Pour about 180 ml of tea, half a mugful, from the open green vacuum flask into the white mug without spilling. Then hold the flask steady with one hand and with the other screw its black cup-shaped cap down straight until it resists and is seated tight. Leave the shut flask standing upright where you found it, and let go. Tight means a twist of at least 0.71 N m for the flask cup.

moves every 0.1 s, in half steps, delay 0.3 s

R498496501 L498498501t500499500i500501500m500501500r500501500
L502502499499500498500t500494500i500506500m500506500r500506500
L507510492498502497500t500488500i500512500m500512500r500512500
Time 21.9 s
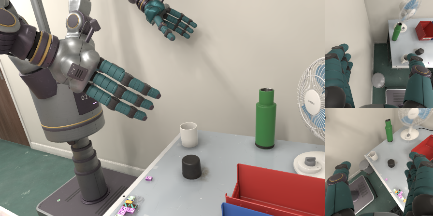C521 R467543420566557549542527413202t500381732i537616735m500616735r463616735e360409431 L521515565567566465451505413202t500620732i537383734m500383734r463383734e402375640

L515526479495504494500t500489500i500512500m500512500r500512500
L526544464491506492500t500491500i500511500m500511500r500511500
R500498503 L532558452490506490500t500493500i500511500m500511500r500511500
L535564447489508488500t500494500i500511500m500511500r500511500
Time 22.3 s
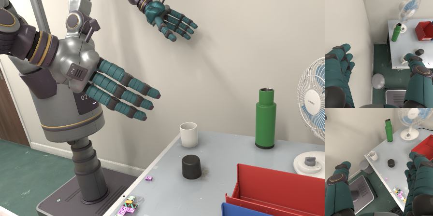C521 R467542420566557549542527413202t500381732i537616735m500616735r463616735e360409431 L523518563568564463449504414186t500609732i537395735m500395735r463395735e408376638

L536566444488508487500t500494500i500511500m500511500r500511500
L534566445486508488500t500493500i500511500m500511500r500511500
L534568448488508487500t500492500i500511500m500511500r500511500
L535566447487510485500t500491499i500511500m500511500r500511500
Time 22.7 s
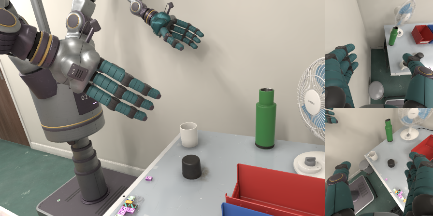C521 R467543420566557549542527413202t500381732i537616735m500616735r463616735e360409431 L531531551570555455445502417165t500601733i537408735m500408735r463408735e435384627

L537568446487508485500t500491499i500512500m500512500r500512500
R500496503 L538568444488508487500t500490499i500511500m500511500r500511500
L537570443488508487500t500490500i500505500m500505500r500505500e606614455
L539572442487508485500t500489500i500504500m500504500r500504500e598622455
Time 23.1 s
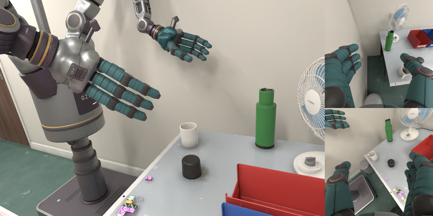C521 R467543420566557549542527413202t500381732i537616735m500616735r463616735e360408431 L538544540571545447440500420144t500593732i537420735m500420735r463420735e456396621

L539574442487508485500t500489500e589630459
L541574440487508485500t500499500i500501500m500501500r500501500e579634462
L542576439485508486500t500494500i500505500m500505500r500505500e570638463
L544578438485508486500t500497500i500501500m500501500r500501500e560644463
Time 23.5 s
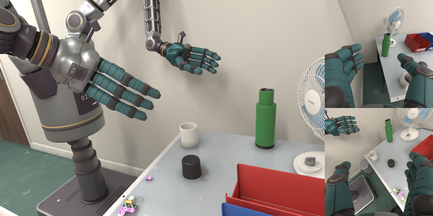C521 R467543420566557549542527413202t500381732i537616735m500616735r463616735e359408432 L548561525571532438435499424123t500580732i537429735m500429735r463429735e482426610

L543578436487508485500t500494500e548644464
L543578436488508484500t500495500i500502500m500502500r500502500e536642458
L544578438488506487500t500499500i500499500m500499500r500499500
L544576438489506488500t500499500
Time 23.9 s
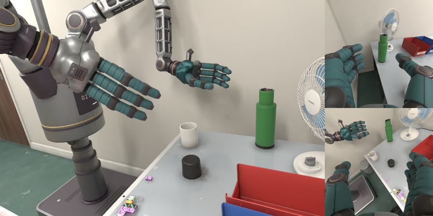C521 R467543420566557549542527413202t500381732i537616735m500616735r463616735e359408432 L557575512570519431430498429117t500576732i537431735m500431735r463431735e493448604

L544576438490504490500
L542570442494502492500
L536562451496500495500
L530546466
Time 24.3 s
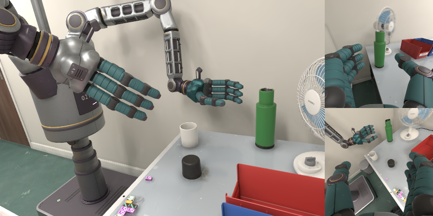C521 R467543420566557549542527413202t500381732i537616735m500616735r463616735e359408432 L567592498566504425425499434115t500573732i537430735m500430735r463430735e499478597

L520530480e493538470
L513512491
L505502496
hold
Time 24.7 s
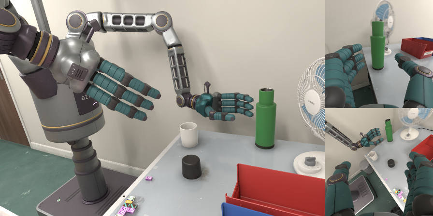C521 R467543420566557549542527413202t500381732i537616735m500616735r463616735e359408432 L574605488564499424424500436115t500573732i537430735m500430735r463430735e498500589

hold
hold
L500498503500500500500
L498498501t500498500i500502500m500502500r500502500
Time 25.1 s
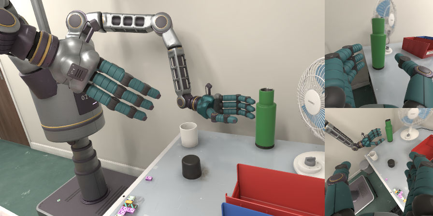C521 R467543420566557550542527413202t500381732i537616735m500616735r463616735e359408431 L575606487565500424424500435115t500573732i537430735m500430735r463430735e497502587

L502498499t500495500i500505500m500505500r500505500
L507496492
L517496483t500495500i500505500m500505500r500505500
L525494474t500495500i500505500m500505500r500505500
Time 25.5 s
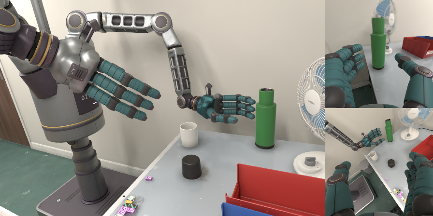C521 R467543420566557550542527413202t500381732i537616735m500616735r463616735e359408431 L575606487565500424424500435114t500573732i537431735m500431735r463431735e497502587

L532494466t500495500i500505500m500505500r500505500
L536496461t500495500i500505500m500505500r500505500
L538496460t500495500i500505500m500505500r500505500
L536494461t500495500i500505500m500505500r500505500
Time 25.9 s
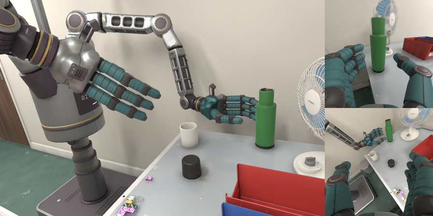C521 R467543420566557549542527413202t500381732i537616735m500616735r463616735e359408431 L580606482565500424424500435102t500567732i537437735m500437735r463437735e497503585

L533494463t500495500i500505500m500505500r500505500
L529494469t500495500i500505500m500505500r500505500
L520494480t500495500i500505500m500505500r500505500
L512496489t500495500i500505500m500505500r500505500
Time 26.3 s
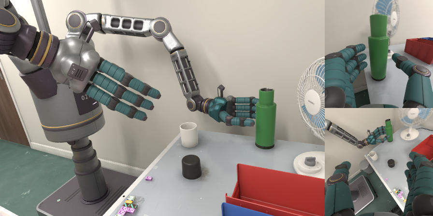C521 R467543420566557549542527413202t500381732i537616735m500616735r463616735e359408432 L589606472565499424424500435090t500561732i537443735m500443735r463443735e494509578

Lt500495500i500505500m500505500r500505500
Lt500495500i500505500m500505500r500505500
Lt500495500i500506500m500506500r500506500
Lt500495500i500506500m500506500r500506500
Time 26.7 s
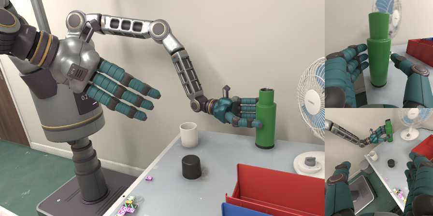C521 R467543420566557549542527413202t500381732i537616735m500616735r463616735e359408432 L592606468565500424424500435079t500556732i537449735m500449735r463449735e494511576

L500496500t500495500i500506500m500501500r500501500
Lt500497499i500502499m500502499r500502499
Lt500489498i500505499m500506499r500506499
Lt500482496i500509498m500510498r500510498
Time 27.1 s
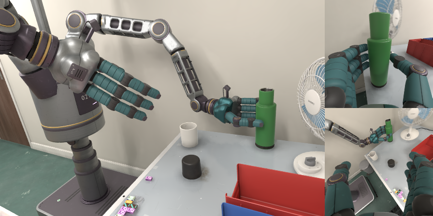C521 R467543420566557550542527413202t500381732i537616735m500616735r463616735e359408431 L592606469566500425425500434070t500552732i537454735m500453735r463453735e494510576

Lt500479495i500511498m500511498r500512498
L498488501t500479495i500512498m500512498r500512498
L497478502
L490462507502502496500
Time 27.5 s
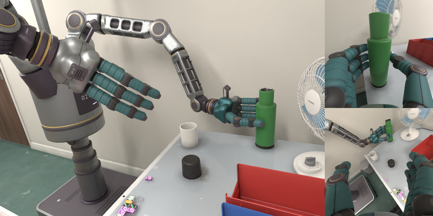C521 R467543420566557550542527413202t500381732i537616735m500616735r463616735e359408431 L592606468566500425425500434068t500550732i537454735m500454735r463454735e494510576

L481452514504504492500
L465454526507508485500e508460507
L447464536511512477500
L435476543514514472500
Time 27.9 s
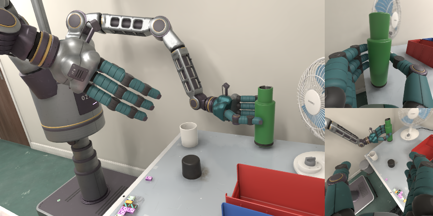C521 R468543420566557550542527413202t500381732i537616735m500616735r463616735e359408431 L591602469565501424424502435067t500550732i537455735m500454735r463454735e495506577

L427484546514514472500
L424490549515516469500
L422490550515518469500
L424490549515518469500
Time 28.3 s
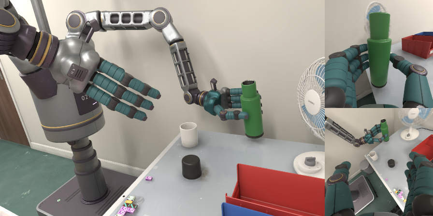C521 R467543420566557550542527413202t500381732i537616735m500616735r463616735e359408431 L576596478559499419421523443067t500550732i537455735m500454735r463454735e497494581

Re508506497 L424488549515518469500e500490503
Re508506497 L422490550515518469500e500492500
L424488549515518469500e501488502
Re508506497 L430490544515516469500e500494500
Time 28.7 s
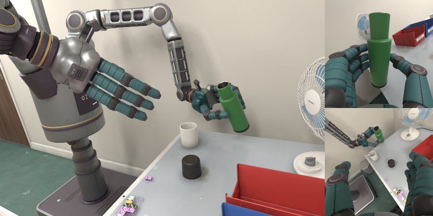C521 R467543420566557550542527413202t500381732i537616735m500616735r463616735e359408431 L559596488549498413423547456067t500550732i537455735m500455735r463454735e497489583

L440492539515514469500
L458498531513512468500
L478504524512508466500
L496510515512506466500
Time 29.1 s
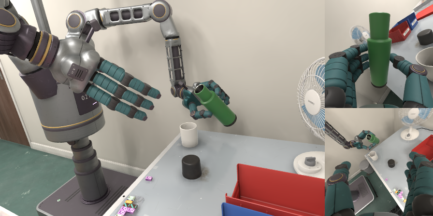C521 R467543420566557550542527413202t500381732i537616735m500616735r463616735e360408432 L544595497540500408432568471067t500550732i537455735m500455735r463455735e497484583

L510510510512504466500
L513510508511502467500
L510508507510500473500
L506504505507498480500
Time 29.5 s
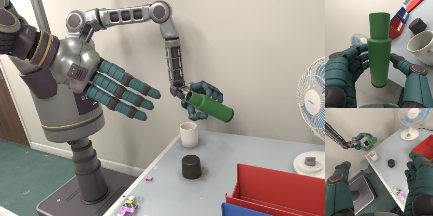C521 R467543420566557550542527413202t500381732i537616735m500616735r463616735e360408432 L542597500536501407448583480067t500551732i537455735m500455735r463455735e497486582

L504500502505498486500
hold
L500496503
hold
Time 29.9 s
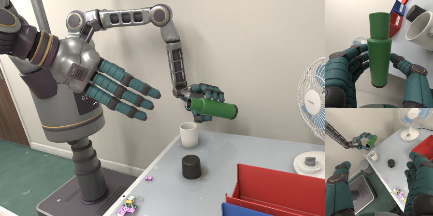C521 R467543420566557549542527413202t500381732i537616735m500616735r463616735e360408432 L544600501535500406464592486067t500551732i537456735m500455735r463455735e497489581

hold
hold
L498494501500500497500
L500494500501500494500
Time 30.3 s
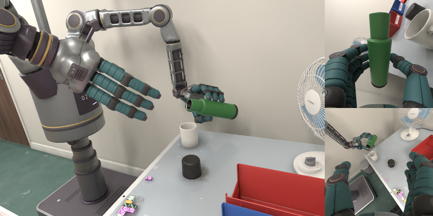C521 R467543420566557550542527413202t500381732i537616735m500616735r463616735e360408432 L544600502536500407464592486067t500551732i537456735m500455735r463455735e497490580

L503492500503498490500
L504494499507498485500
L503500500509500476500e496512481
L501508502510500473500
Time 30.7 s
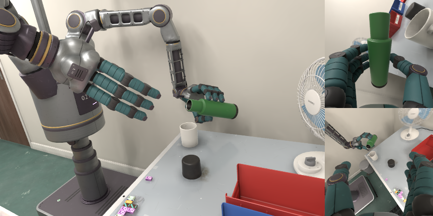C521 R467543420566557550542527413202t500381732i537616735m500616735r463616735e360408432 L545600501536500407466593487067t500551732i537456735m500455735r463455735e497490580

L500510503509500476500
L501502502507498480500
L500498503507498485500
L501496504504500489500
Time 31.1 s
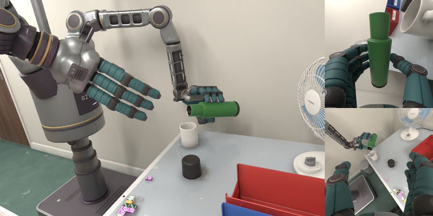C521 R467543420566557550542527413202t500381732i537616735m500616735r463616735e360408432 L546602501536500407484598494067t500551732i537456735m500455735r463455735e496492577

L501494504502500493500
L501494502501500494500
L501494502501500494500
L501494502502500496500
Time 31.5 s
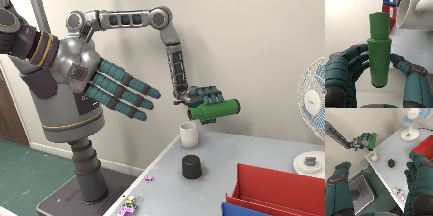C521 R467543420566557549542527413202t500381732i537616735m500616735r463616735e359408432 L546603502536500407492600497067t500551732i537456735m500455735r463455735e496493576

L500494503
L498494501500500497500
hold
L498494501500500497500
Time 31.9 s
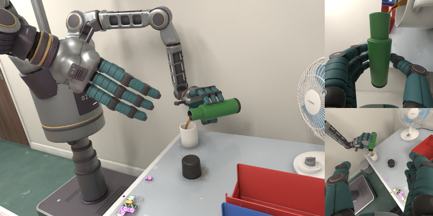C521 R467543420566557550542527413202t500381732i537616735m500616735r463616735e360408432 L547603502536500407495600498067t500551732i537456735m500455735r463455735e496493576

hold
hold
L498494501500500497500
hold
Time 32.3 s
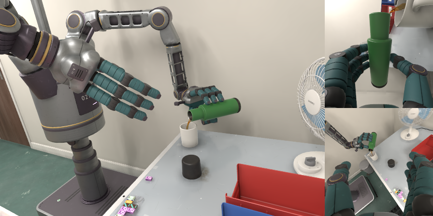C521 R467543420566557550542527413202t500381732i537616735m500616735r463616735e360408432 L547603502536500407496600499067t500551732i537456735m500455735r463455735e496493576

hold
hold
hold
L498492504
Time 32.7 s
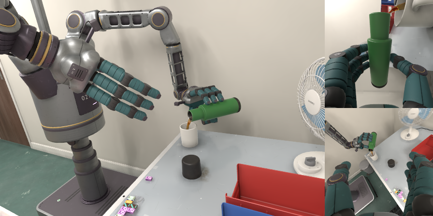C521 R467543420566557550542527413202t500381732i537616735m500616735r463616735e360408432 L547603501536500407497600499067t500551732i537456735m500455735r463455735e496493575

L496490505
hold
hold
hold
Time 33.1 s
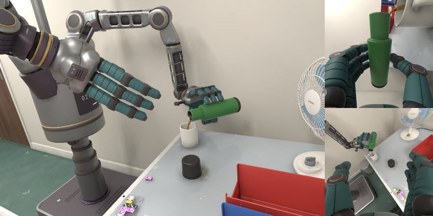C521 R467543420566557550542527413202t500381732i537616735m500616735r463616735e360408432 L546602502536500407497600499067t500551732i537456735m500455735r463455735e496492576

hold
hold
hold
hold
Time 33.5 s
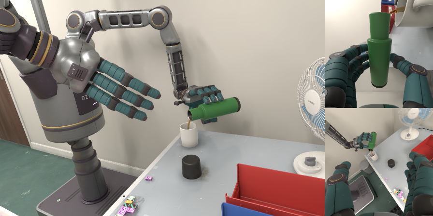C521 R467543420566557550542527413202t500381732i537616735m500616735r463616735e360408432 L546602502536500407497600499067t500551732i537456735m500455735r463455735e496492576

hold
hold
hold
hold
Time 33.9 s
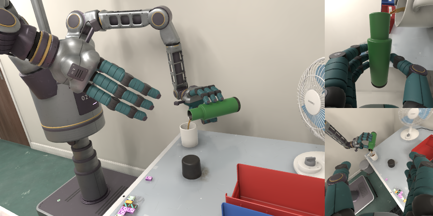C521 R467543420566557550542527413202t500381732i537616735m500616735r463616735e360408432 L546602502536500407497600499067t500551732i537456735m500455735r463455735e496492576

hold
hold
L498492501500500497500
L498490501501500494500
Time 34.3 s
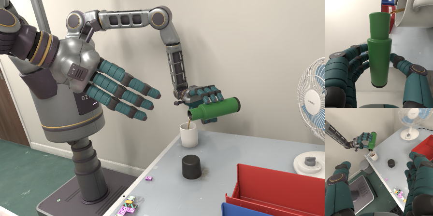C521 R467543420566557550542527413202t500381732i537616735m500616735r463616735e360408432 L546602502536500407497600499067t500551732i537456735m500455735r463455735e496492576

L498490501
L498492501500500497500
hold
L498494501500500497500
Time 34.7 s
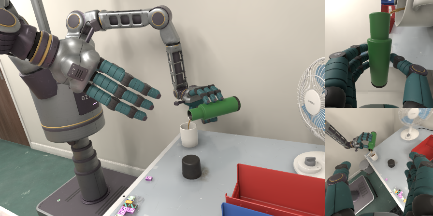C521 R467543420566557550542527413202t500381732i537616735m500616735r463616735e360408432 L546602502536500407499600499067t500551732i537456735m500455735r463455735e496492575

hold
hold
hold
hold
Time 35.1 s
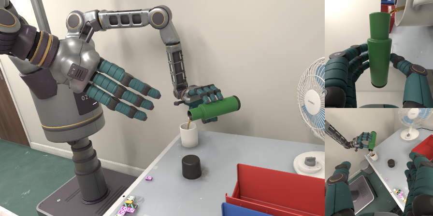C521 R467543420566557550542527413202t500381732i537616735m500616735r463616735e360408432 L546601502536500407500600500067t500551732i537456735m500455735r463455735e496492575

hold
hold
hold
hold
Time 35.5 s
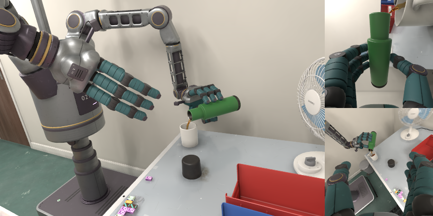C521 R467543420566557550542527413202t500381732i537616735m500616735r463616735e360408432 L546601502536500407500600500067t500551732i537456735m500455735r463455735e496492575

hold
hold
hold
hold
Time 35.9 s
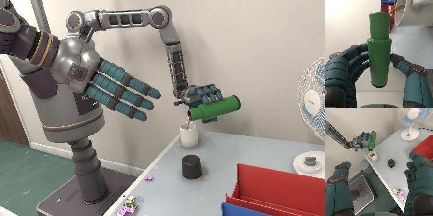C521 R467543420566557550542527413202t500381732i537616735m500616735r463616735e360408432 L546601502536500407500600500067t500551732i537456735m500455735r463455735e496492575

Rt500502500i500498500m500498500r500498500 L497490502502500496500
R497496502501502502500t500507500i500493500m500493500r500493500 L496488501502500493500
Rt500511500i500488500m500488500r500488500 L497488500
R498496501500500500500t500511500i500489500m500489500r500489500 L498492501
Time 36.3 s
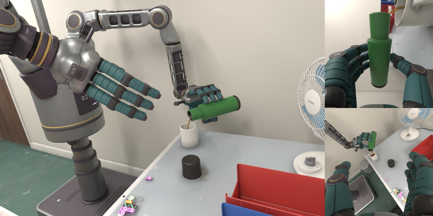C521 R467543420566557550542527413202t500381732i537616735m500616735r463616735e360408432 L546601502536500407500600500067t500551732i537456735m500455735r463455735e496492575

R502500503493496498500t500509499i500489499m500489499r500489499 L500494503498500501500
R505508506485492493500t500507499i500489499m500489499r500489499 L498498501498500507500
R511518512473484490500t500506500i500489500m500489500r500489500 L497500502493500515500
R515528514462480488500t500506500i500488500m500488500r500488500 L496500501489500523500
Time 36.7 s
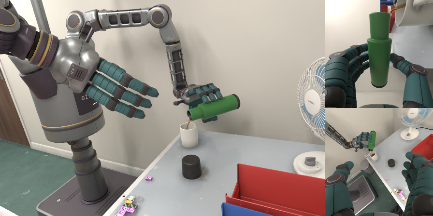C521 R467543420565558549542526413179t500394732i537601735m500601735r463601735e360408432 L546600502536500407502600501067t500551732i537456735m500455735r463455735e496491575

R520534517452474486500t500508500i500487500m500487500r500487500 L496496501489500528500
R521538519447472485500t500509500i500488500m500488500r500488500 L496488501488500531500
R524540519445470486500t500509499i500488500m500488500r500488500e510498503 L494482502488500534500e502488509
R521542519444468489500t500509499i500488500m500488500r500488500e518502504 L491478502486502535500
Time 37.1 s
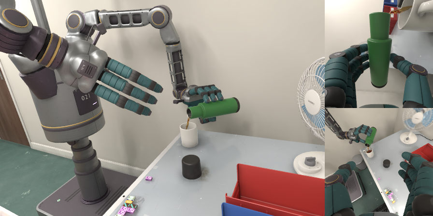C521 R470548422564562545554504416160t500400732i537588735m500588735r463588735e360408432 L545601501536500407489599495067t500551732i537456735m500455735r463455735e496491576

R523542518444466492500t500510500i500488500m500488500r500488500 L487478499488502534500
R524542519445466493500t500511500i500488500m500488500r500488500 L486478498487500532500
R524542519446466495500t500512500i500495500m500495500r500495500 L485476496485500531500
R521544519448464496500t500512500i500495500m500495500r500495500 L483478497487502532500
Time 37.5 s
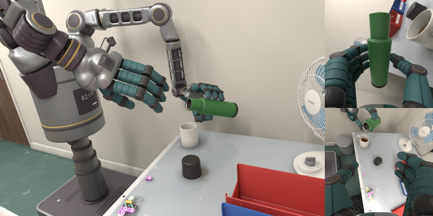C521 R476558425561571534572467439134t500411732i537573734m500573734r463573734e362408432 L544598501536500407463592486067t500551732i537456735m500455735r463455735e497488579

R524542519449462498500t500512500 L488482497487502532500
R523542521449460498500t500511500 L494484492487504532500
R524542522448460501500t500501500 L500492490487504532500
R524542519450460502500t500506500i500495500m500495500r500495500 L508494487487504532500
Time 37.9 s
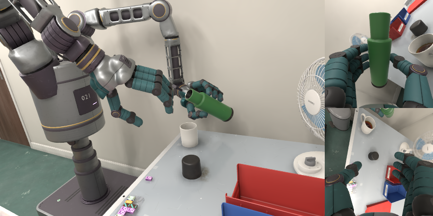C521 R481569428557579521582447479113t500424732i537565734m500565734r463565734e366410432 L541595500537501407441577477067t500551732i537456735m500455735r463455735e497484583

R525544521452458506500t500504500i500499500m500499500r500499500 L512498486488504531500e500508500
R524546519452456508500t500507500i500497500m500497500r500498500 L515500484489504533500
R524544519453456510500t500502500i500502500m500502500r500502500 L514502482488504534500
R524542519453456510500 L515500484487502532500
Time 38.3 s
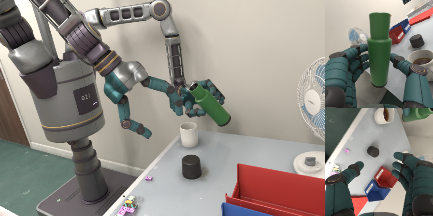C521 R487579432552585508581448526102t500431732i537562734m500562734r463562734e374414433 L542594497535501406423557472067t500551732i537456735m500455735r463455735e498483586

R524544519453456514500 L514500485489502533500
R524546519455458516500 L514502485489502533500
R528550514459462515500e621526610 L515504484488502531500
R526556508465468513500 L514510485490502530500
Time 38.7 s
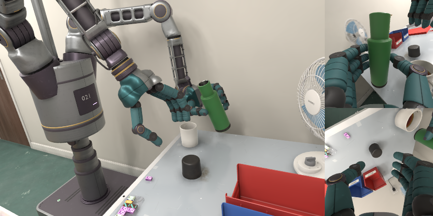C521 R493591435544589495565472571100t500435732i537563734m500563734r463563734e398416448 L546595493531501405409528470067t500551732i537456735m500455735r463455735e498486587

R524558499476478511500 L509516486492502523500
R521556495485488506500 L503526490496500515500
R515540494491496502500 L500528497498498507500
R506524495 L497526500500498503500
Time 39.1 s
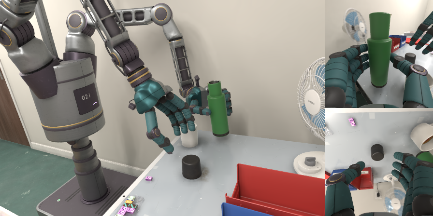C521 R499603437539591484545496589100t500435732i537563734m500563734r463563734e418423464 L549599489528500404404504472067t500551732i537456735m500455735r463455735e498491588

R500508497 L496516501
L497506500
R497496500
hold
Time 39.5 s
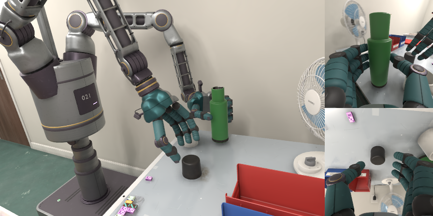C521 R502610436538591482543500590100t500435732i537563734m500563734r463563734e423429467 L550605489529499404404500471067t500551732i537456735m500455735r463455735e498498588

L497494500
hold
hold
hold
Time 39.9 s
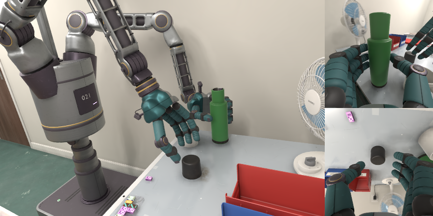C521 R502610436538590481543500590100t500435732i537563734m500563734r463563734e423429467 L550606489529500404404500471067t500551732i537456735m500455735r463455735e498498588

R496496501 L497494500
R494494499 L496494498
hold
hold
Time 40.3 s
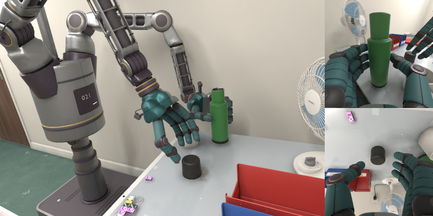C521 R502610436538591481544500590100t500435732i537563734m500563734r463563734e423429467 L550606489529500404404500471067t500551732i537456735m500455735r463455735e498498588

hold
R502504499t500502500i500498500m500498500r500498500
R505514496t500505500i500495500m500495500r500495500
R508534491
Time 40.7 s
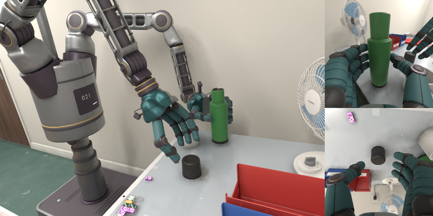C521 R502610435538590481544500590100t500435732i537563734m500563734r463563734e423429466 L550605489529500404404500471067t500551732i537456735m500455735r463455735e498498588

R513548488t500505500i500495500m500495500r500495500
R518554487t500505500i500495500m500495500r500495500
R516552488t500501500i500499500m500499500r500499500
R510538490t500506499i500497500m500497500r500497500
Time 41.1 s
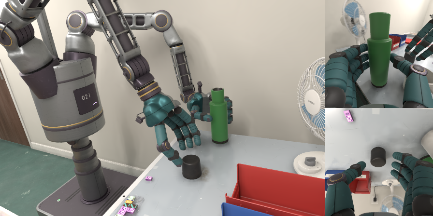C521 R503615434538591481543500590092t500438732i537559734m500559734r463559734e425433466 L550605489529500404404500471067t500551732i537456735m500455735r463455735e498498588

R505520494t500502500
R500504497t500505500
Rt500509498i500495499m500495499r500495499
Rt500500501i500499500m500499500r500499500
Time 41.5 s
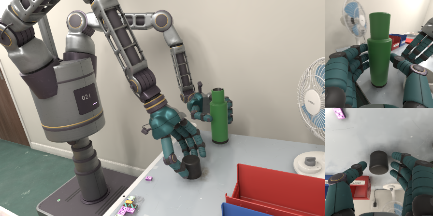C521 R507626432538591481544500590085t500442732i537556735m500556735r463556735e430444464 L550606489529500404404500471067t500551732i537456735m500455735r463455735e498498588

Rt500498500
Rt500511501i500493501m500493501r500493501
Rt500511502i500495502m500495502r500495502
Rt500515499i500488498m500488498r500488498
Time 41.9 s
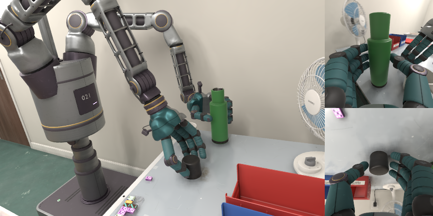C521 R507626432538591481543500590077t500447731i537552734m500552734r463552734e430445463 L550605489529500404404500471067t500551732i537456735m500455735r463455735e498498588

Rt500515499i500488498m500488498r500488498
Rt500517497i500488497r500488497
Ri500488497r500488497
Ri500488497m500486498r500488497
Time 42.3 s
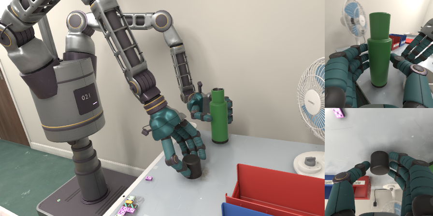C521 R507626432538590481543500590068t500454733i537542734m500551735r463542734e430445463 L550605489529500404404500471067t500551732i537456735m500455735r463455735e498498588

Ri500488496
Ri500488496r500490497
hold
hold
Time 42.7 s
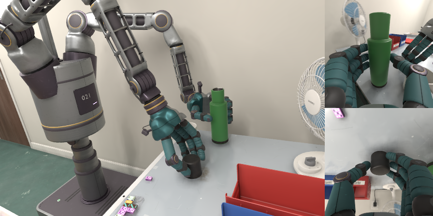C521 R507626432538591481543500590067t500455733i537535732m500551736r463538733e430445463 L550605489529500404404500471067t500551732i537456735m500455735r463455735e498498588

R499488498
R499474498
R501450504500496500500
R504426512501492502500
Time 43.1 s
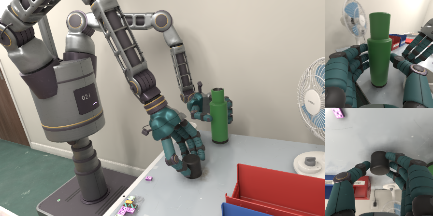C521 R507626432538591481544500590067t500455734i537534732m500550736r463538733e430445463 L550606489529500404404500471067t500551732i537456735m500455735r463455735e498498588

R514402519501486502500
R521390529501478504500
R528386534501474504500
R532384541501470504500e477438539
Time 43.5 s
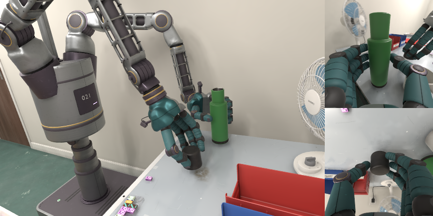C521 R508615433539591483540500592067t500454734i537534732m500550736r463538733e427437465 L550605489529500404404500471067t500551732i537456735m500455735r463455735e498498588

R532384541501468504500e477442537
R532382541500468503500e473448527
R532380541501470502500e469454518
R530384545501470502500e471462514
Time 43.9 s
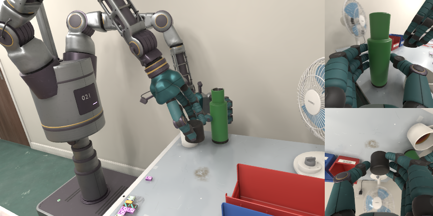C521 R514591442539592492520500598067t500454734i537534732m500550736r463538733e420421471 L550606489529500404404500471067t500551732i537456735m500455735r463455735e498498588

R536394548502468499500e478472507
R540410555502468499500e490486503
R549438563502470499500e507504502
R557460575500470497500e522520503
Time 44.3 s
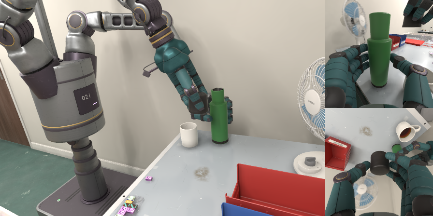C521 R523565453539592502494500600067t500454734i537534732m500550736r463538733e411407477 L550605489529500404404500471067t500551732i537456735m500455735r463455735e498498588

R563484585502470496500e535534507
R564494590502474496500
R558504582502478496500
R548506569502482493500
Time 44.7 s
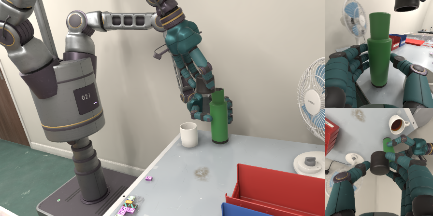C521 R533556466538592510474500596067t500454734i537534732m500550736r463538733e412407478 L550606489529500404404500471067t500551732i537456735m500455735r463455735e498498588

R529510543502488493500
R514508522
R504504509
R500500503
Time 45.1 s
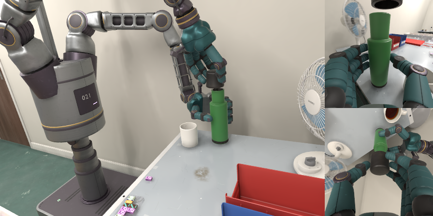C521 R545558483537592517459500591067t500454734i537534732m500550736r463538733e420415482 L550606489529500404404500471067t500551732i537456735m500455735r463455735e498498588

R496498498500500497500
R496496498
hold
hold
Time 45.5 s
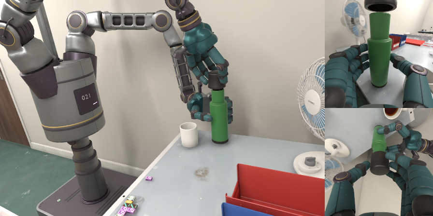C521 R547560485538591518458500591067t500454734i537534732m500550736r463538733e422417482 L550605489529500404404500471067t500551732i537456735m500455735r463455735e498498588

hold
hold
hold
R494494499
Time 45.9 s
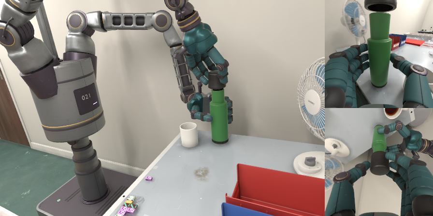C521 R547560485538591518458500591067t500454734i537534732m500550736r463538733e422417481 L550605489529500404404500471067t500551732i537456735m500455735r463455735e498498588

hold
hold
hold
hold
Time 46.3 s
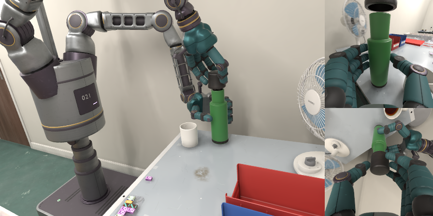C521 R547559485538591518458500591067t500454734i537534732m500550736r463538733e421416481 L550605489529500404404500471067t500551732i537456735m500455735r463455735e498498588

R499498498
R499502498498500501500
R499508498
R502512499497500500500
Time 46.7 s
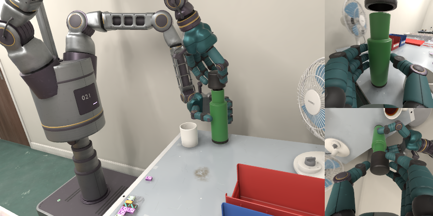C521 R547560485538591518458500591067t500454734i537534732m500550736r463538733e421416481 L550605489529500404404500471067t500551732i537456735m500455735r463455735e498498588

R500520497497500500500
R497526500
R494534499
R497538500
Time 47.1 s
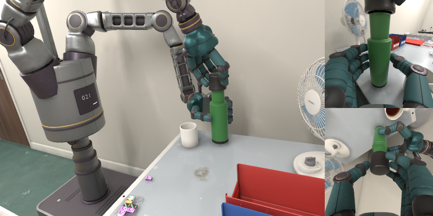C521 R548563484537591516458501591067t500454734i537534732m500550736r463538733e424419482 L550605489529500404404500471067t500551732i537456735m500455735r463455735e498498588

R497538500
R496532501e520530500
R496518498
R494506499500502500500
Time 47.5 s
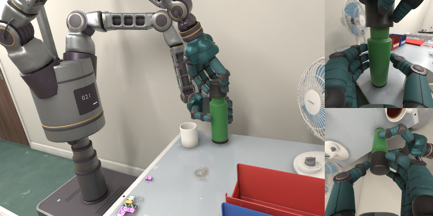C521 R548571484537591516458501591067t500454734i537534732m500550736r463538733e426422482 L550605489529500404404500471067t500551732i537456735m500455735r463455735e498498588

R494500499500512500500
R494498502500522500500
R495496504500530500500
R494496505500536500500
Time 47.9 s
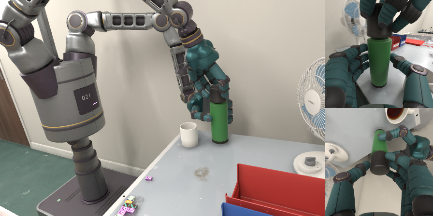C521 R548575484538591515461501592067t500454734i537534732m500550736r463538733e428425483 L550606489529500404404500471067t500551732i537456735m500455735r463455735e498498588

R494496505498540501500
R495496506498540501500
R496496505498540501500
R496498505498540501500
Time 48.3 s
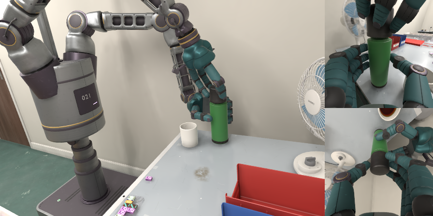C521 R547575485541591506486500599067t500454734i537533732m500550736r463538733e429421494 L550606489529500404404501471067t500551732i537456735m500455735r463455735e498498588

R496498505498540501500
R495498506498540501500e520524612
R495498506498540501500
R496498505497540502500
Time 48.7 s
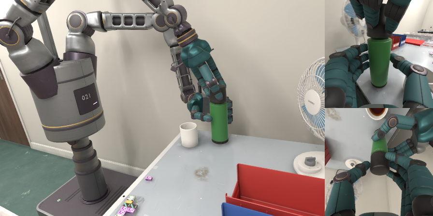C521 R547575485541591495511500599067t500454734i537533732m500550736r463538733e430420507 L550606489529500404404501471067t500551732i537456735m500455735r463455735e498498588

R496498505497540502500
R498498507497540500500
R496498505497538500500
R496498505498536501500
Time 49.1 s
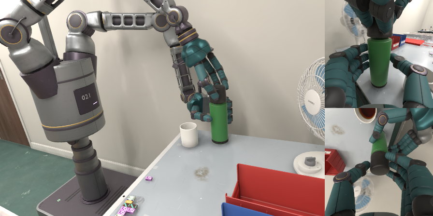C521 R547575486537592484540500592067t500454734i537533732m500550736r463538733e433423528 L550606489529500404404501471067t500551732i537456735m500455735r463455735e498498588

R497498502498524501500
hold
hold
hold
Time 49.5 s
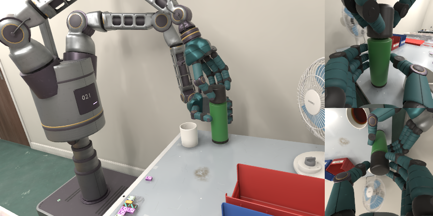C521 R547575486531592475563500577067t500454734i537533732m500550736r463538733e434431546 L550606489529500404404501471067t500551732i537456735m500455735r463455735e498498588

R494498499500496500500t500508499i500495499m500494499r500496499
Rt500499500i500499500m500499500r500499500
R496498498498494501500i500501500m500501500r500501500
R497498500498492501500t500499500i500502500m500502500r500502500
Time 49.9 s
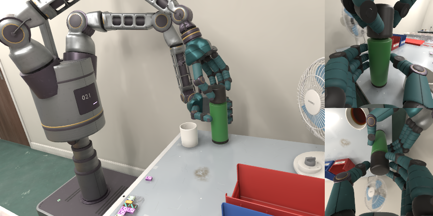C521 R547575486531591474564500577068t500454734i537533732m500550736r463538733e434433548 L550606489529500404404501471067t500551732i537456735m500455735r463455735e498498588

R496498498498486504500t500498500i500503500m500502500r500503500
R496498498496478508500t500497500i500503500m500503500r500503500
R499496498495460516500t500491499i500512502m500508500r500510501e514508458
R500494497493442525500t500488498i500517502m500512499r500518501
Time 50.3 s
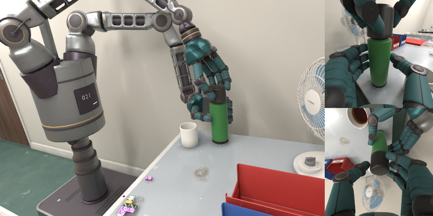C521 R547575486531592475560502580071t500452734i537535732m500552736r463540733e434432547 L550606489529500404404501471067t500551732i537456735m500455735r463455735e498498588

R504492495494426529500t500491498i500516502m500507499r500515501
R504494495495416531500t500496499m500501499r500507501e524518408
R502494493497412530500m500497500
R502494496500412527500m500495500
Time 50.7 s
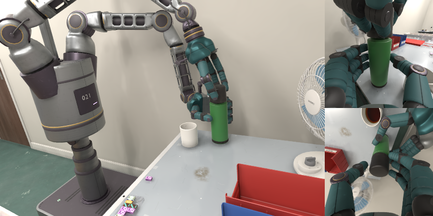C521 R547576486525595480528513595090t500443733i537548734m500561735r463553734e436432539 L550605489529500404404500471067t500551732i537456735m500455735r463455735e498498588

R504494495502410523500i500501501m500495500r500499500
R504494495505412521500e526556417
R502496493509420518500i500501500
R502496496511432514500
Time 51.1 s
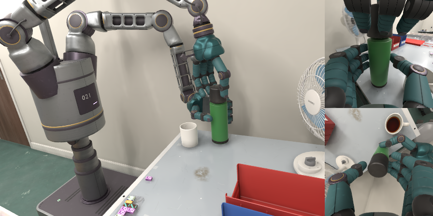C521 R547576486512599489459515590089t500441732i537554734m500559735r463556735e440435521 L550606489529500404404500471067t500551732i537456735m500455735r463455735e498498588

R500498497509452508500
R499498498505472504500
R497496500503488500500
hold
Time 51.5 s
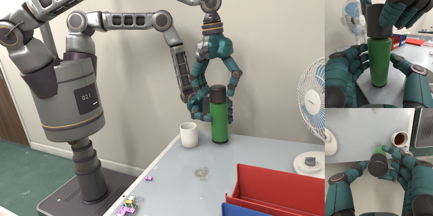C521 R548576485500600498414501550087t500441732i537556734m500556735r463556735e444447505 L550606489529500404404500471067t500551732i537456735m500455735r463455735e498498588

hold
hold
hold
R497496502
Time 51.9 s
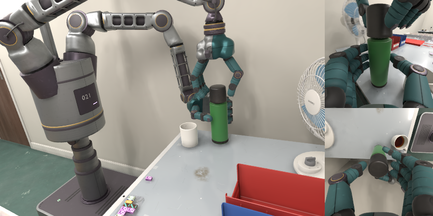C521 R548576485500600499411500545087t500441732i537556734m500556735r463556735e444448503 L550605489529500404404500471067t500551732i537456735m500455735r463455735e498498588

hold
R497496502
hold
hold
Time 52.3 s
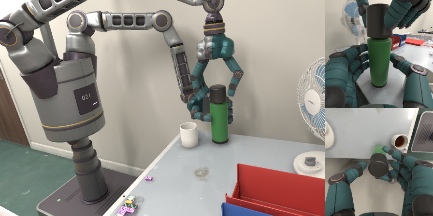C521 R548576486500600500411500546087t500441732i537556734m500556735r463556735e444448503 L550606489529500404404500471067t500551732i537456735m500455735r463455735e498498588

hold
Rt500513501i500494502m500494502r500494502
Rt500516499i500488498m500488498r500488498
Rt500517499i500488498m500488498r500488498
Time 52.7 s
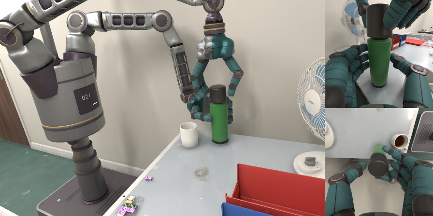C521 R548576486500600499411500546087t500441732i537556734m500556735r463556735e444448504 L550606489529500404404500471067t500551732i537456735m500455735r463455735e498498588

Rt500517498i500488498m500488498r500488498
Rt500517498i500488498m500488498r500488498
Ri500489498r500489498
Ri500489498m500485497r500489498
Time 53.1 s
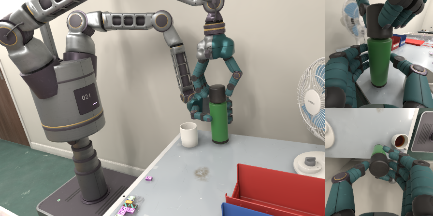C521 R549576486500600499411500546068t500453733i537543733m500549734r463544733e444448504 L550605489529500404404501471067t500551732i537456735m500455735r463455735e498498588

Ri500490498r500489497
Ri500491498r500489496
Ri500490498r500490497
hold
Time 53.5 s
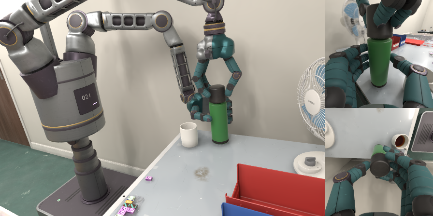C521 R549576486500600499411501545067t500454733i537531731m500550735r463535732e444448504 L550606489529500404404501471067t500551732i537456735m500455735r463455735e498498588

hold
R493498500501526502500
R493498500503556500500
R493500500503582500500e511526519
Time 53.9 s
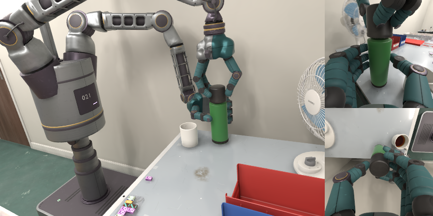C521 R549576486501600499411501545067t500453734i537528731m500548735r463533732e444448504 L550606489529500404404501471067t500551732i537456735m500455735r463455735e498498588

R493500500501596502500
R494500502501602502500
R494500502500604500500
R494500502501604502500
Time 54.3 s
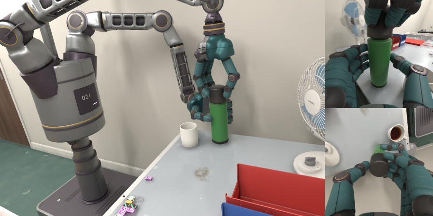C521 R548576486500600500449500586067t500452734i537528731m500548735r463533732e445448508 L550606489529500404404501471067t500551732i537456735m500455735r463455735e498498588

R494500502501602502500e511532522
R494500502500602500500
R495500504500602500500
R494500502501602502500
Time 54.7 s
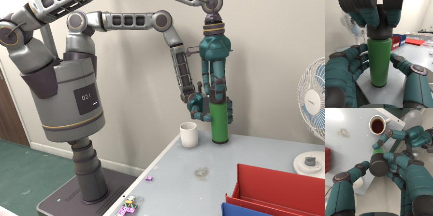C521 R548576486500600500516500599067t500452734i537528731m500548734r463533732e445449511 L550606489529500404404501471067t500551732i537456735m500455735r463455735e498498588

R496500501501602502500e512538516
R496500501500600500500
R497500502500598500500
R496502501500598500500e511536514
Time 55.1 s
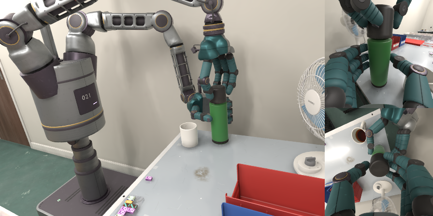C521 R548576486500600500586500551067t500452734i537528731m500548734r463533731e446451518 L550606489529500404404501471067t500551732i537456735m500455735r463455735e498498588

R496502501501598502500
R496500501501598502500e509540513
R496502498500598500500
R494502499500596500500
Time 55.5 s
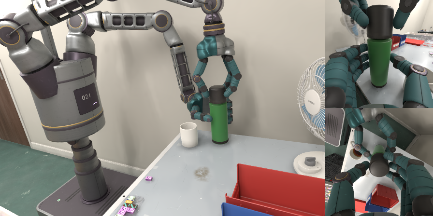C521 R549576487500600500599500488067t500452734i537528731m500548734r463533731e447453522 L550606489529500404404501471067t500551732i537456735m500455735r463455735e498498588

R494502499500596500500
R494502499501598502500
R496502498501598502500e510542500
R496504498501598502500
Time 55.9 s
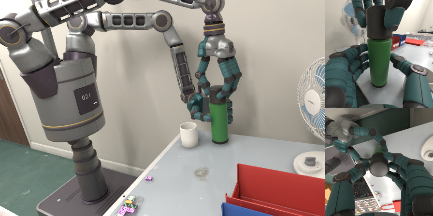C521 R549576487501600500565499424067t500452734i537528731m500548734r463533731e447457526 L550606489529500404404501471067t500551732i537456735m500455735r463455735e498498588

R494506499500598500500
R493508498500598500500
R492510499501594502500
R493510498501586502500e508540497
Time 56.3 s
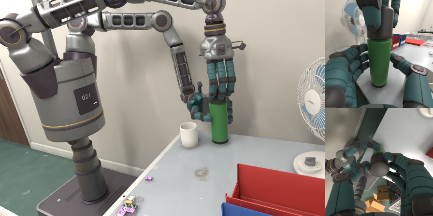C521 R549576486500600500486500401067t500452734i537528731m500548734r463533731e448461529 L550606489529500404404501471067t500551732i537456735m500455735r463455735e498498588

R493510498500576500500
R492510499498566501500
R492510496498556501500 Li500512497r500512497
R492510496501546502500 L500492503500496500500
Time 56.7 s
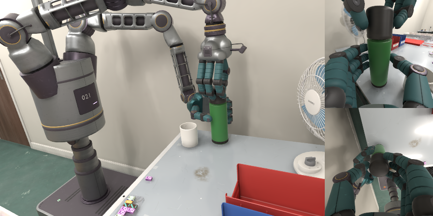C521 R549576486501600500433500425067t500452734i537527731m500548734r463533731e448463530 L549606489528500404404501472067t500550732i537455735m500455735r463454735e498498588

R493508498500538500500i500499500
R494508495500532500500m500489498r500490497 L500494503
R495508496500526500500i500501500
Ri500503501
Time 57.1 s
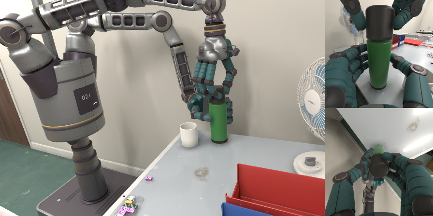C521 R549577486500600500411500455067t500452734i537523730m500547734r463534731e449465532 L549606488527500404404499473065t500549731i537456735m500455735r463454735e498498587

hold
hold
R493504498499502498500t500510498i500502501m500493499r500493498
R495502496499498498500t500502500i500501500m500499500r500499500
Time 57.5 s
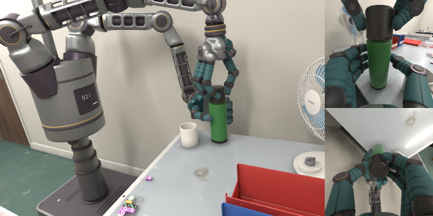C521 R549577486500600500406500465066t500452734i537522729m500547734r463535731e449465531 L549606488526500404404499474065t500549731i537456735m500455735r463454735e498498587

R495498496500496500500t500499500m500501500r500501500
R495494496500498500500t500498500i500502500m500501500r500501500
R495486496t500498500i500503500m500502500r500502500
R493474498t500498500i500504500m500503500r500503500
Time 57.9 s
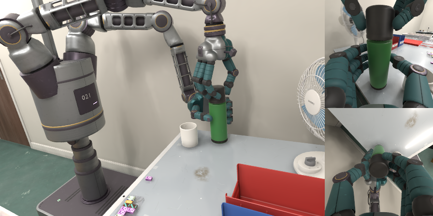C521 R549577486500600500408500462069t500451734i537523730m500548734r463536732e449465532 L550605489528500404404499472065t500549731i537456735m500455735r463455735e498498588

R492454496499500498500t500495499i500514502m500508500r500509501e496490501
R487438492499500496500t500490498i500526504m500513500r500515502e493474508
R473430480499500488500t500485497i500528504m500517500r500520502e481442529
R458434466497500482500t500485498i500527502m500517500r500520501
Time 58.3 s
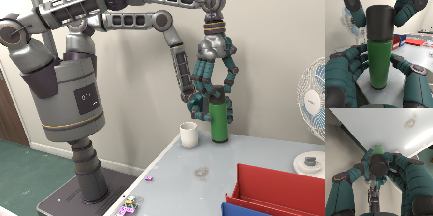C521 R549574486500600500408500462074t500448734i537526730m500550734r463538732e448463532 L550605489529500404404500471065t500549731i537457734m500456735r463455735e498497588

R446446458496500478500t500491499i500518501m500510500r500514501 L496488498
R441458454495500476500t500497500m500503500 L497484500e500496493
R438466449495500476500m500498500 L500478497e500492490
R436466447495502476500m500497500 L510470493502496499500
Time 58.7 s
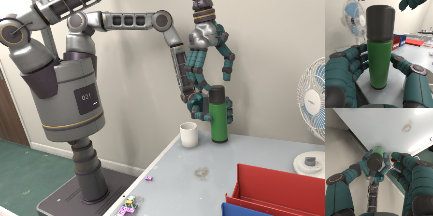C521 R543561481512599499408510461107t500433732i537558734m500569734r463560734e443448540 L550605489529500404404500471065t500549731i537457734m500456735r463455735e498498588

R440468449493502478500m500496500e462434498 L525464484502490499500
R453476463494502485500e475460496 L545468474500486500500
R472486479497500492500m500497500e489484496 L562478467500482500500
R487492489e503504498 L578488460500478500500
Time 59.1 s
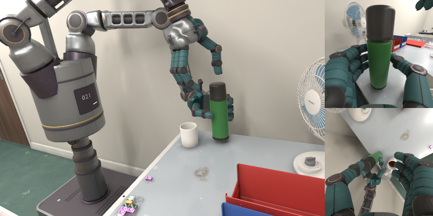C521 R530553469534594496413530461108t500432732i537565734m500568734r463565735e429422545 L553600487532500405405500468065t500549731i537457734m500456735r463455735e498493586

R496496495e510514500 L582494457502474499500
L581492455502472499500
L580492456503472500500
L578496457501474502500
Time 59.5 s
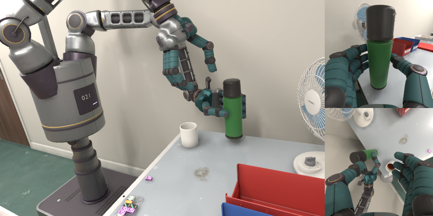C521 R526552466538592495415533460105t500432732i537565734m500566734r463565735e426418544 L567598480543499410410500457065t500549731i537457734m500456735r463455735e497493584

L573502461501474502500
L555512470503478500500
L535518480503484500500
L516520491
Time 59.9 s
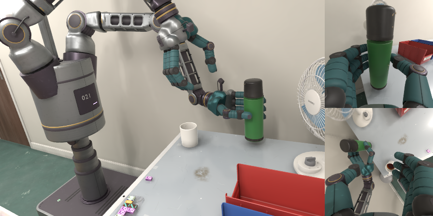C521 R526552466537593494414532460105t500432732i537565734m500565734r463565735e426419544 L588599470560499420420499440065t500549731i537457734m500456735r463455735e495501576

L503518498501494502500
L498510501
L497504500
hold
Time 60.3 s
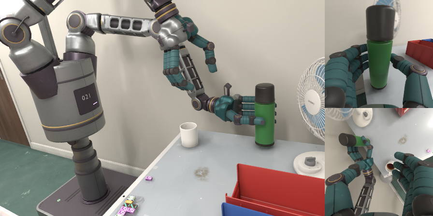C521 R526552466537593494414532460105t500432732i537565734m500565734r463565735e426419544 L593604467565500424424500435065t500549731i537457734m500456735r463455735e494507573

hold
hold
hold
L496496501t500487498i500507498m500507498r500508498
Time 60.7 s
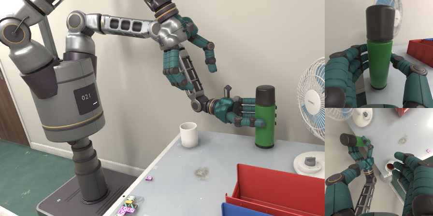C521 R526552466537593494414532460105t500432732i537565734m500565734r463565735e426419544 L593605468566500425425499434065t500549731i537457734m500456735r463455735e493509573

L494496502502498499500t500496500i500502500m500502500r500503500
Lt500501500i500499500m500499500r500499500
L494496502i500498500m500498500r500498500
L490498507t500501500i500498500m500498500r500498500
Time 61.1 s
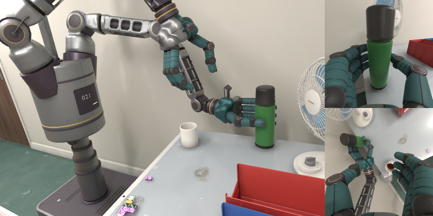C521 R526552466537593495414532460105t500432732i537565734m500565734r463565735e426419544 L593605468566500425425500434066t500550732i537457734m500456734r463455735e493509573

L483496515t500502500i500498500m500498500r500498500e500502497
L470496530t500506500i500492500m500492500r500493500
L458494541t500514500i500484500m500485500r500487500
L449490555t500518500i500480500m500481500r500483500
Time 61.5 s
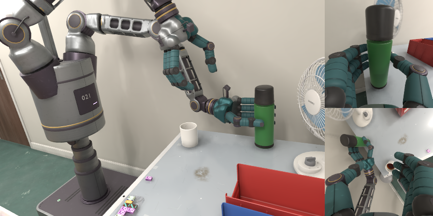C521 R526552466537593495414532460105t500432732i537565734m500565734r463565735e426419544 L592605469567500425425500433070t500552732i537454735m500453735r463453735e493508573

L445484558t500515500i500483500m500485500r500485500
L449482555t500508500i500491500
L456482545496502498500i500497500
L468486531m500499500
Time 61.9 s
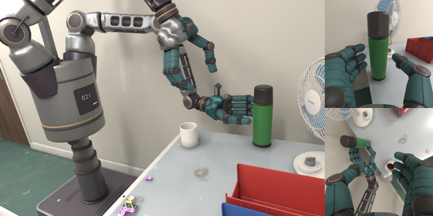C521 R526552466537593495414532460105t500432732i537565734m500565734r463565735e427419544 L583604479567501426426500433100t500566732i537437735m500437735r463438735e495502577

L481490519
L490494507
hold
L497496500
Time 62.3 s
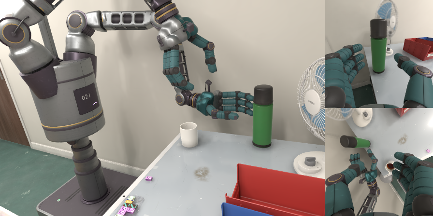C521 R526552466537593495414532460105t500432732i537565734m500565734r463565735e427419544 L575601488567501426426500433110t500570732i537432735m500432735r463432735e497496584

hold
hold
hold
hold
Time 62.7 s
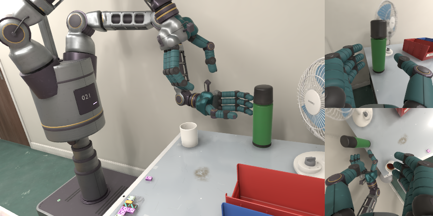C521 R526552466537593495414532460105t500432732i537565734m500565734r463565735e427419544 L575602488567500426426500433110t500570732i537432735m500432735r463432735e497496585

hold
hold
hold
hold
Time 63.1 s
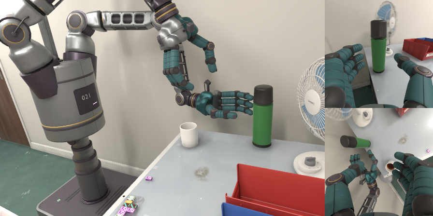C521 R526552466537593495414532460105t500432732i537565734m500565734r463565735e427419544 L575602488567500425425500433110t500570732i537432735m500432735r463432735e497496585

hold
hold
hold
hold
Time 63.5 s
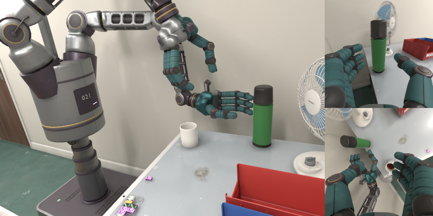C521 R526552466537593495414532460105t500432732i537565734m500565734r463565735e427419544 L575602488567500425425500433110t500570732i537432735m500432735r463432735e497496585

hold
hold
hold
hold
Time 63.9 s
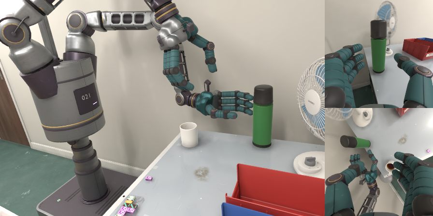C521 R526552466537593495414532460105t500432732i537565734m500565734r463565735e427419544 L575602488567500425425500433110t500570732i537432735m500432735r463432735e497496585

done
